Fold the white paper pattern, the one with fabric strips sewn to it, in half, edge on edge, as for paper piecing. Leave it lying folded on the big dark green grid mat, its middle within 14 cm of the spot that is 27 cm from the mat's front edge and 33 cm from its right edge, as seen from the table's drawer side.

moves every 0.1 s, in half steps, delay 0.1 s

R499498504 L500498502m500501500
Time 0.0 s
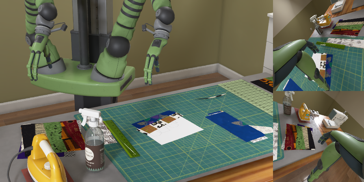C524 R404672692500600500468500405118t515472641i523610644m506610644e378592804 L519674687500600500532500595118t515528641i523390644m506390644e512588798

L503502496500494500500t500498501i500502500
L509508483500484500500t500493503i500505501m500503500
R498498502 L518518469500472500500t500496501i500504500m500504500
R498498502 L526528454500462500500t500489503i500508501m500505500
L530536444500454500500t500499500i500500499m500502500
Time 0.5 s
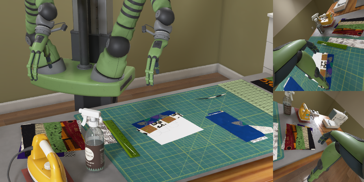C524 R404672692500600500468500405118t515472641i523610644m506610644e378592804 L521676683500600501521499598112t515522643i523395644m506394644e512589795

L533542439498450500500t500495501i500501500m500501500
L533544439498446500500t500500499i500503499m500505500
L533548441498446500500i500500499m500501500
L530550442498446500500t500497499i500504500m500505500
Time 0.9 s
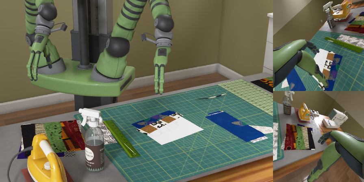C524 R404672692500600500468500405118t515472641i523610644m506610644e378592804 L526682675500600501498499600104t515517644i523398644m506397644e513591786

L530554444498446498500i500501500m500501500
L528558446498446498500t500487504i500508501m500504500
L527560450498446498500t500499500i500503500
L524556455498450500500t500501501i500505500m500505500
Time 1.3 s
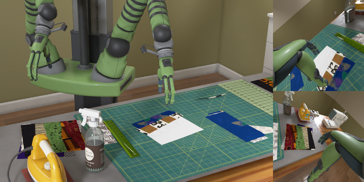C524 R404672692500600500468500405118t515472641i523610644m506610644e378592804 L531691666500600501471499596094t515511645i523403644m506400644e513594775

L520550465498456500500t500501497i500504500m500505500
L515538474498466500500m500505500
L509528483498476498500t500494503i500504500m500502500
L506518491498484498500t500487506i499509500m500504500
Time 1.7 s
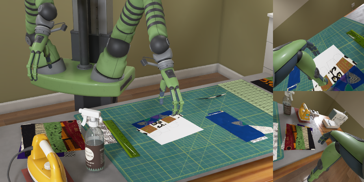C524 R404672692500600500468500405118t515472641i523610644m506610644e378592804 L534699661499600501450499587089t516510643i523407644m506406644e510597767

Lt500500499i500500499m500501500
L500502500500496500500t500498501i500503500m500504500
Lt500505496i501495500m500499500
Lt500503496m500499500
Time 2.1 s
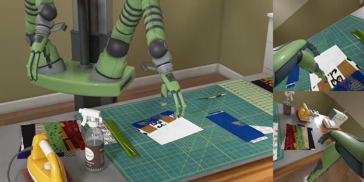C524 R404672692500600500468500405118t515472641i523610644m506610644e378592804 L534701659500600500446500584082t515507647i523411644m506409644e509598765

Lt500502496
Lt500501498i500499500
L497512504
L497534506
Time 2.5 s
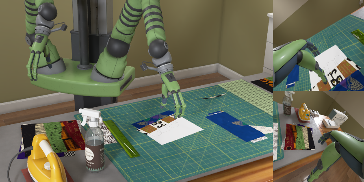C524 R404672692500600500468500405118t515472641i523610644m506610644e378592804 L534701659500600500446500584088t515511643i523408644m506407644e509598765

L495556507
L495570507
L495568505
L497554504
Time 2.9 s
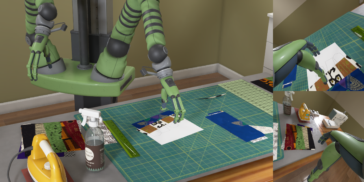C524 R404672692500600500468500405118t515472641i523610644m506610644e378592804 L534710660500600501446499584088t515511643i523408644m506407644e508600760

L497540504
L499528504
L499520504
hold
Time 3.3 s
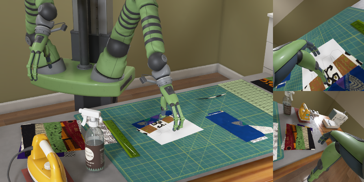C524 R404672692500600500468500405118t515472641i523610644m506610644e378592804 L534716660500600501446499584088t515511643i523408644m506407644e507601757

hold
hold
L498500502
L498504502
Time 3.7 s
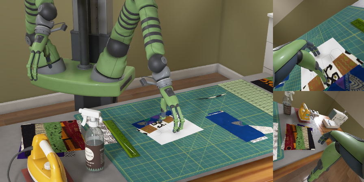C524 R404672692500600500468500405118t515472641i523610644m506610644e378592804 L534716660500600500446500584088t515511643i523408644m506408644e506602757

L498508502
L498508502500500500500
Li500499500
L497508504t500499500
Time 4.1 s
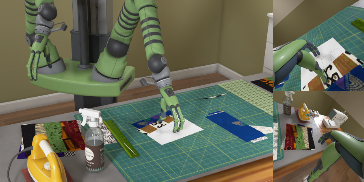C524 R403672692500600500468500405118t515472641i523610644m506610644e378592804 L534717660500600499446501584088t515511643i523409644m506408643e506602756

Li500498500m501499500
Lm501498501
hold
Lt500496501i500501501m501501501
Lt500493502i500504500m500502500
Lt500486504i499510500m500505500
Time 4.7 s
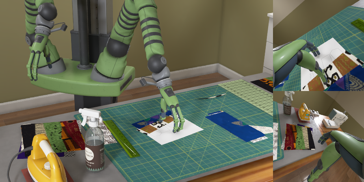C524 R404672692500600500468500405118t515472641i523610644m506610644e378592804 L534717660500600499446501584086t515510643i523409644m506409643e506602756

L497508504504500503500t501474506i499518499m500509499
Lt502460505i498526496m500513498
L502508502t502458505i499523496m500513498
L504510501502500500500t502466503m500512499
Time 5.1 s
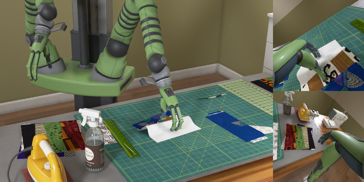C524 R403672692500600500468500405118t515472641i523610644m506610644e378592804 L533716660499600501446498584054t513495646i522431641m506420642e507602757

Lt502477501i500506500m500510500
Lt502486500i500501501
Lt502495500i501496502m500501501
L504514499500500500500t501502500i501493502
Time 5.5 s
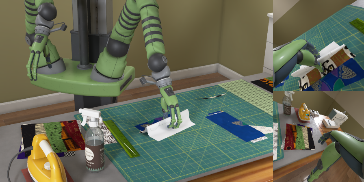C524 R403672692500600500468500405118t515472641i523610644m506610644e378592804 L533716660498600503446497584031t514481647i522439641m506432641e508602757

Lt501512499i501486503m500493502
Lt501507499i501494502m500499501
L501512504t502509499i501494501m500498501
L501512506502500500500t501505500i500501501m500502501
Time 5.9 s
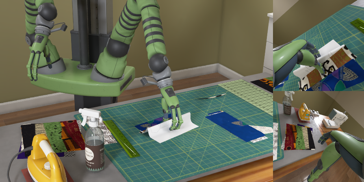C524 R404672692500600500468500405118t515472641i523610644m506610644e378592804 L534716660498600503446496584043t514487646i523428643m506428643e509603756

Lt501506500
Lm500502500
L499512506502500500500t501501500m500501500
Lt500493500i500503499m500501499
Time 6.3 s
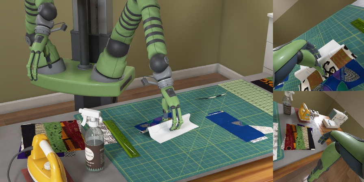C524 R403672692500600500468500405118t515472641i523610644m506610644e378592804 L534716659497600503446496584047t515491646i523429644m506429644e509603756

Lt501486501i499507498m500503499
Lt501484502i499508498m500504499
Lt501492501i500503500m500502500
Lt501495501i500499501
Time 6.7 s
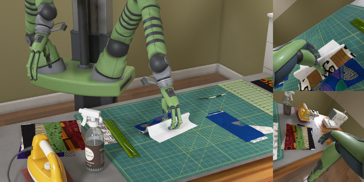C524 R403672692500600500468500405118t515472641i523610644m506610644e378592804 L533716660496600504446494584038t514487646i522435642m506433643e510603756

L502510502
Lt501496501i500498501
Lt501497501
Lt501496501
L501506504500500498500t501492501i500501500m500501500
L501504504t501491501
L502502502
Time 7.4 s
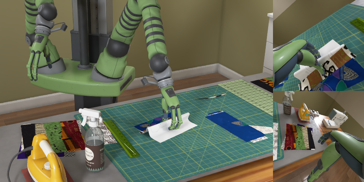C524 R404672692500600500468500405118t515472641i523610644m506610644e378592804 L533716660497600505446494584038t515487646i522435643m506433643e510603756

L502502502502500500500m500501500
Lt500492501i500502500m500502500
Lt500492501
L500502502502500500500i500502500
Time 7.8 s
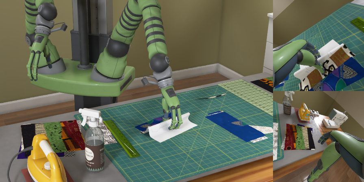C524 R404672692500600500468500405118t515472641i523610644m506610644e378592804 L533716660496600506446493584033t515484647i522437643m506435643e510603756

Lt501492501m500501500
L500500502498500500500i500502499m500501500
L499496504496500497500m500502500
L499490504494500497500
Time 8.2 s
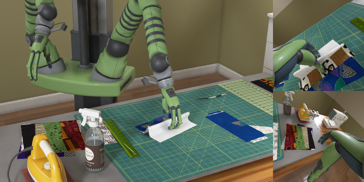C524 R404672692500600500468500405118t515472641i523610644m506610644e378592804 L534716660496600506446493584029t515481647i522438642m506436643e510603756

L499484504493500495500t500494500i500501500
L499476504t500495500m500501500
L497466504494500497500i500502500m500502500
L500460502t500497500i500503500
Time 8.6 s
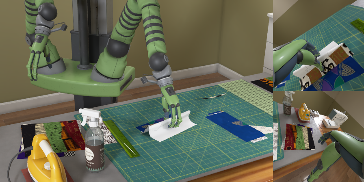C524 R404672692500600500468500405118t515472641i523610644m506610644e378592804 L534713660498600503446496584021t515475647i522440642m506438643e509601758

L498456502500500500500t500497500m500502500
L498450502504500503500t500497500i500503500m500502500
L499448504509500506500t500497500m500503500
L497448508517500509500t500497500i500502500
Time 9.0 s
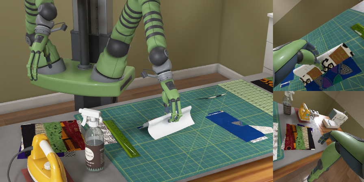C524 R404672692500600500468500405118t515472641i523610644m506610644e378592804 L534707660497600504446495584016t515472647i522443642m506441643e510600761

L494454509522500514500t500497500i500502500m500502500
L492464509520500512500i500503500m500502500
Lt500497500
Li500502500m500502500
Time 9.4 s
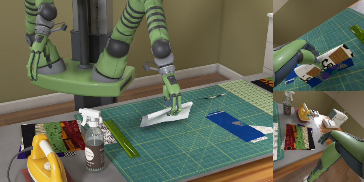C524 R404672692500600500468500405118t515472641i523610644m506610644e378592804 L533701662491599514446483583010t515470647i523445642m506443643e512601762

L497494504502500502500t500497499i500502500m500502500
hold
Lt500498499i500502500m500502500
Lt500497500i500503500m500503500
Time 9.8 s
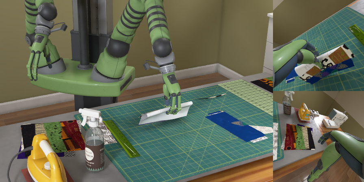C524 R404672692500600500468500405118t515472641i523610644m506610644e378592804 L533701662490598515447482583006t515467646i523447642m506445643e512601762

Lt500496500i500504500m500504500
Lt500496500
Li500503500m500503500
L497496506t500496499i499503499
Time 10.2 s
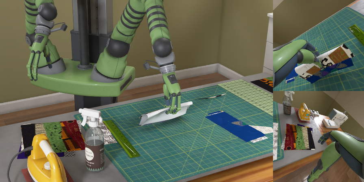C524 R404672692500600500468500405118t515472641i523610644m506610644e378592804 L533701662490598515447482583001t515465646i523450643m506449643e512601762

Lm500503499
Li499503499
Lt501494500i500504499m500503499
L500496502
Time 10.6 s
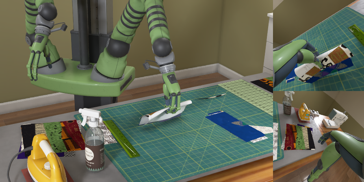C524 R404672692500600500468500405118t515472641i523610644m506610644e378592804 L532701662490598515447482583000t515465646i522450643m506450643e512600762

hold
hold
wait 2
L494494511513500508500
L486492520526500515500
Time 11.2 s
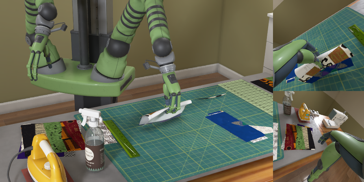C524 R404672692500600500468500405118t515472641i523610644m506610644e378592804 L532701662490598516447481583000t515465646i523450643m506450643e512601762

L480494531539500523500
L473498536542500528500
L473502536546500528500
L474508532544500530500
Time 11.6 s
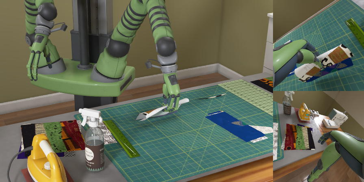C524 R404672692500600500468500405118t515472641i523610644m506610644e378592804 L529700668478591535450459576000t515465646i523450643m506450643e514604757

L484518520542502528500
L495530505536502525500
L511544486
L522552467511500506500
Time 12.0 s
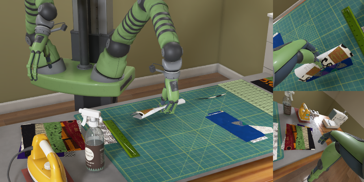C524 R404672692500600500468500405118t515472641i523610644m506610644e378592804 L527703670467579552458439567000t515465646i523450643m506450643e516613748

L530554456496500497500
L533548453484500489500
L527538464473500483500t500497500i499502499m500501500
L516526478467500480500t500502500i500499500m500499500
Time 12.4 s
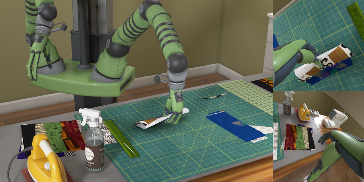C524 R404672692500600500468500405118t515472641i523610644m506610644e378592804 L532712663470583547455445570000t515465646i523450643m506450643e517618742

L505514493461500477500t500508500i500495500m500494500
L500506500458500474500t500506500i500497500m501497500
L498502502456500474500t500510500i500492500m500493500
L497500504458500474500t500503500i500497500m500498500
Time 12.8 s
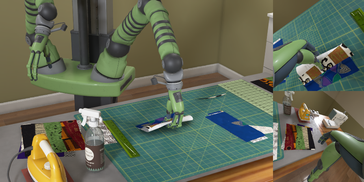C524 R404672692500600500468500405118t515472641i523610644m506610644e378592804 L533714661481593531450463578012t515472646i523446643m506446643e515611749

L497498504461500477500t500507500i500493500m500493500
L497498504465500478500t500503500i500498500m500497500
L497498504471500483500t500507500i500494500m500494500
L498498502474500485500t500503500i500498500m500498500
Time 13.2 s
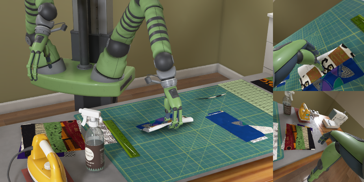C524 R404672692500600500468500405118t515472641i523610644m506610644e378592804 L534715660492599513446485583023t515478647i523440643m506440643e510604755

L498498500480500488500t500506500i500494500m500494500e478484510
L498498500484500489500t500503500i500497500m500497500
L500498498489500492500t500507500i500494501m500494501
L501498496493500495500t500503500i500498501m500498501
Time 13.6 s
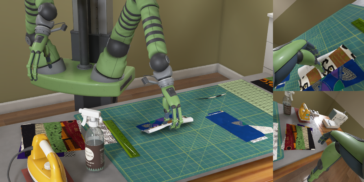C524 R404672692500600500468500405118t515472641i523610644m506610644e378592804 L534715659499600503446497584036t515485647i523433644m506433644e507602756

L503498496494500497500t500507499i500494500m500494500
L503498496t500502500i500498500m500498500
L505498497496500497500t500507500i500493500m500493500
L503498494t500503500i500498500m500498500
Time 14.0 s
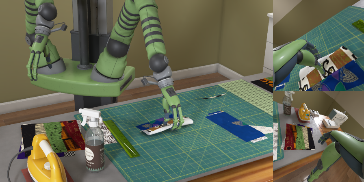C524 R404672692500600500468500405118t515472641i523610644m506610644e378592804 L535715658499600501446499584044t515489646i523429644m506429644e506602755

L503498494t500507499i500493500m500493500
L503498494
L502498498498500500500
hold
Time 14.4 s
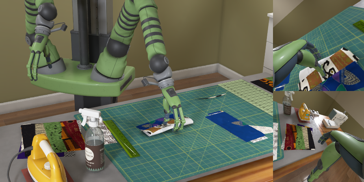C524 R404672692500600500468500405118t515472641i523610644m506610644e378592804 L536715657500600500446500584057t515495646i523423644m506422644e505603754

L500496502
hold
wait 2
L500478502t500503500i500498500m500498500
L500462502500502500500
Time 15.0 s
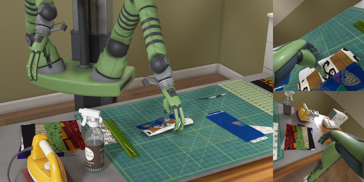C524 R404672692500600500468500405118t515472641i523610644m506610644e378592804 L536715657500600500446500584058t515495646i523422644m506422644e505603755

L500458502500512500500t500504500i500496500m500496500
L499466504500526500500i500498500m500498500
L501478504500538500500t500504499i500496500m500496500
L503482505500546500500
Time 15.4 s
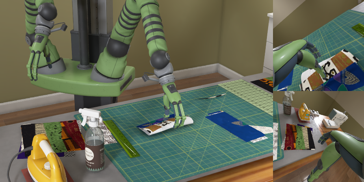C524 R404672692500600500468500405118t515472641i523610644m506610644e378592804 L536710657500600500452500588066t515500645i523419644m506419644e510601759

L504484503498550500500t500504499i500495500m500496500
L504484503498552500500i500497500
L504484503498552500500t501504499i500496500m500496500
L505484505498554500500i500498500
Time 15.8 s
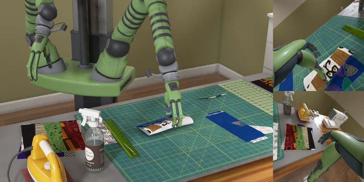C524 R404672692500600500468500405118t515472641i523610644m506610644e378592804 L536708657500600500479500598075t515504644i523414644m506414644e520603763

L505484505498554500500t500505499i500496500m500495500
L508484503498554500500t500503500i500498500m500498500
L508486503500554502500t500505499i500495500m500496500
L510488504500554502500t500503499i500497500
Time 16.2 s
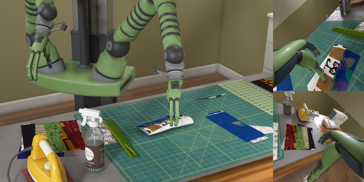C524 R404672692500600500468500405118t515472641i523610644m506610644e378592804 L538707657501600500506500600083t515509644i523410644m506410644e530607767

L510492504500554502500t500505501i500495500m500495500
L509496506498554500500t500503501
L509500506498554500500t500504502i500496500m500496500
L509504506498554500500t500503500i500497500m500497500
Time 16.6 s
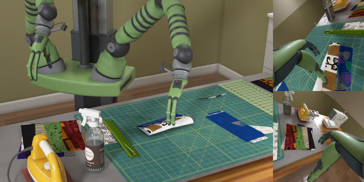C524 R404672692500600500468500405118t515472641i523610644m506610644e378592804 L539706658500600500530500595092t515513644i523406644m506406644e539614768

L509506506498554502500t500506498i500496500m500496500
L508508503500552502500i500498500
L508508503500552502500t500505499i500496500m500496500
L506508503500552500500t500500499i500499500m500499500
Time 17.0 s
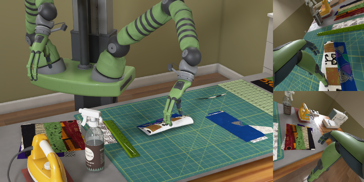C524 R404672692500600500468500405118t515472641i523610644m506610644e378592804 L540708658499600499558501582103t515519643i523401644m506401644e546622766

L505508505500552500500t500504500i500495500m500496500
L503508505498552500500t500503499
L502508502500546500500
L502510502500540500500
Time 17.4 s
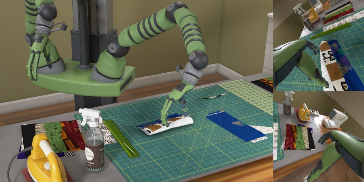C524 R404672692500600500468500405118t515472641i523610644m506610644e378592804 L541709658499600499575501566110t515522643i523397644m506397644e550629763

L500522502500526500500
L502536502e515538486
L499544504500506500500
L500542502
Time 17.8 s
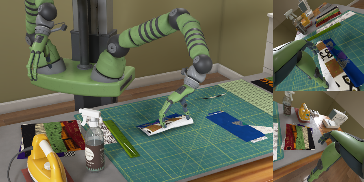C524 R404672692500600500468500405118t515472641i523610644m506610644e378592804 L541714658499600499584501554110t515522643i523397644m506397644e552635760

L500532502
L498514502
L498488502
L490468498m500498500
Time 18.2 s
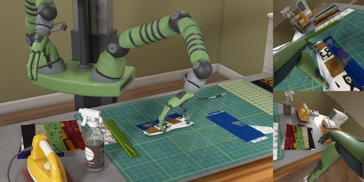C524 R403672692500600500468500405118t515472641i523610644m506610644e378592804 L541717658499600499584502554110t515522643i523397644m506398644e552637760

L463460479i499500499
L433462464
L430488461
L446516470m500501500
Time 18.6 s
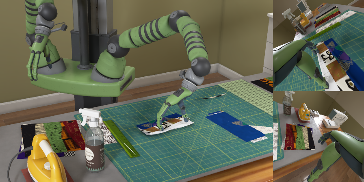C524 R403672692500600500468500405118t515472641i523610644m506610644e378592804 L536712655499600499584501554111t515522643i523397643m506396644e549635756

L470534485i501500501
L485536495
L492526501
L496516501
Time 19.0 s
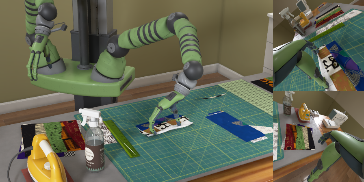C524 R404672692500600500468500405118t515472641i523610644m506610644e378592804 L531716651499600499584501554112t515523643i523397644m506397644e548637754

Lt500497500
Li499499500
Lt500496501
hold
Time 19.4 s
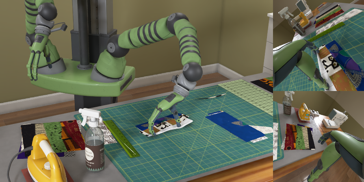C524 R404672692500600500468500405118t515472641i523610644m506610644e378592804 L531717651499600499584502554112t515524642i523397644m506397644e549637754

Lt500496501
R500498502 Lt500495501
Lt500495501i499499499
Lt500496501m499500500
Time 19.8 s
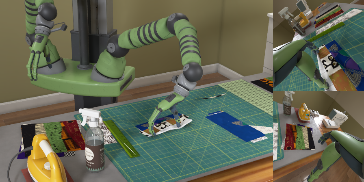C524 R404672692500600500468500405118t515472641i523610644m506610644e378592804 L531717651499600499584502554111t515522642i523396644m507397643e549637754

Lt500496502
hold
Li500501501
Lt500495502
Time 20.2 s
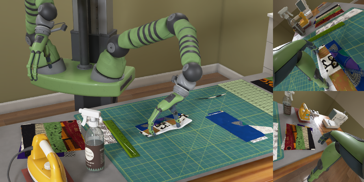C524 R404672692500600500468500405118t515472641i523610644m506610644e378592804 L531717651500600499584501554110t515522643i522396643m506397643e548637753

L501496504t500496501i500499501m500497501
L501478504m500498501
L499448508t500499500i501497500m500496500
L494412511i501499500m500499500
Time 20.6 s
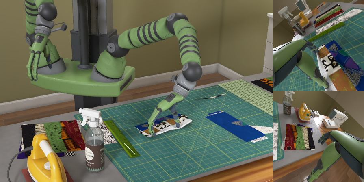C524 R404672692500600500468500405118t515472641i523610644m506610644e378592804 L531716651499600500584501554109t515520644i523395644m506395644e548636754

L487386518t500506499i500496500m500497500
L481374525t500503499i500501500m500501500
L478374535t500506498i500496500m500496500
L472376544e478434545
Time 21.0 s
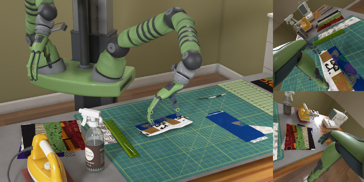C524 R404672692500600500468500405118t515472641i523610644m506610644e378592804 L529700653499600499584501554115t515523642i523393644m506393644e545627758

L469388547
L469406547
L473432536
L484460524
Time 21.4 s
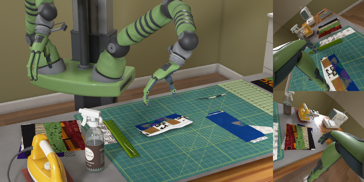C524 R404672692500600500468500405118t515472641i523610644m506610644e378592804 L525683660499600499584501554118t515527641i523390644m506390644e541618766

hold
hold
hold
hold
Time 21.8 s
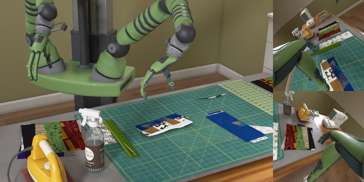C524 R404672692500600500468500405118t515472641i523610644m506610644e378592804 L523681662499600499584501554118t515527641i523390644m506390644e540616767

hold
hold
hold
hold
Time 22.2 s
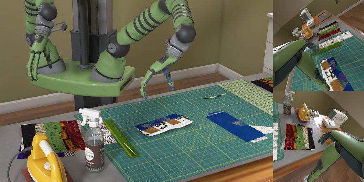C524 R404672692500600500468500405118t515472641i523610644m506610644e378592804 L523681662499600499584501554118t515527641i523390644m506390644e540616767

hold
hold
hold
hold
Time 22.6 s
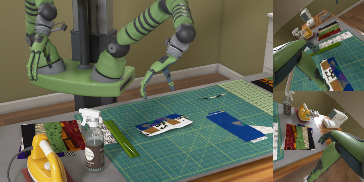C524 R404672692500600500468500405118t515472641i523610644m506610644e378592804 L523681662499600499584501554118t515527641i523390644m506390644e540616767

done
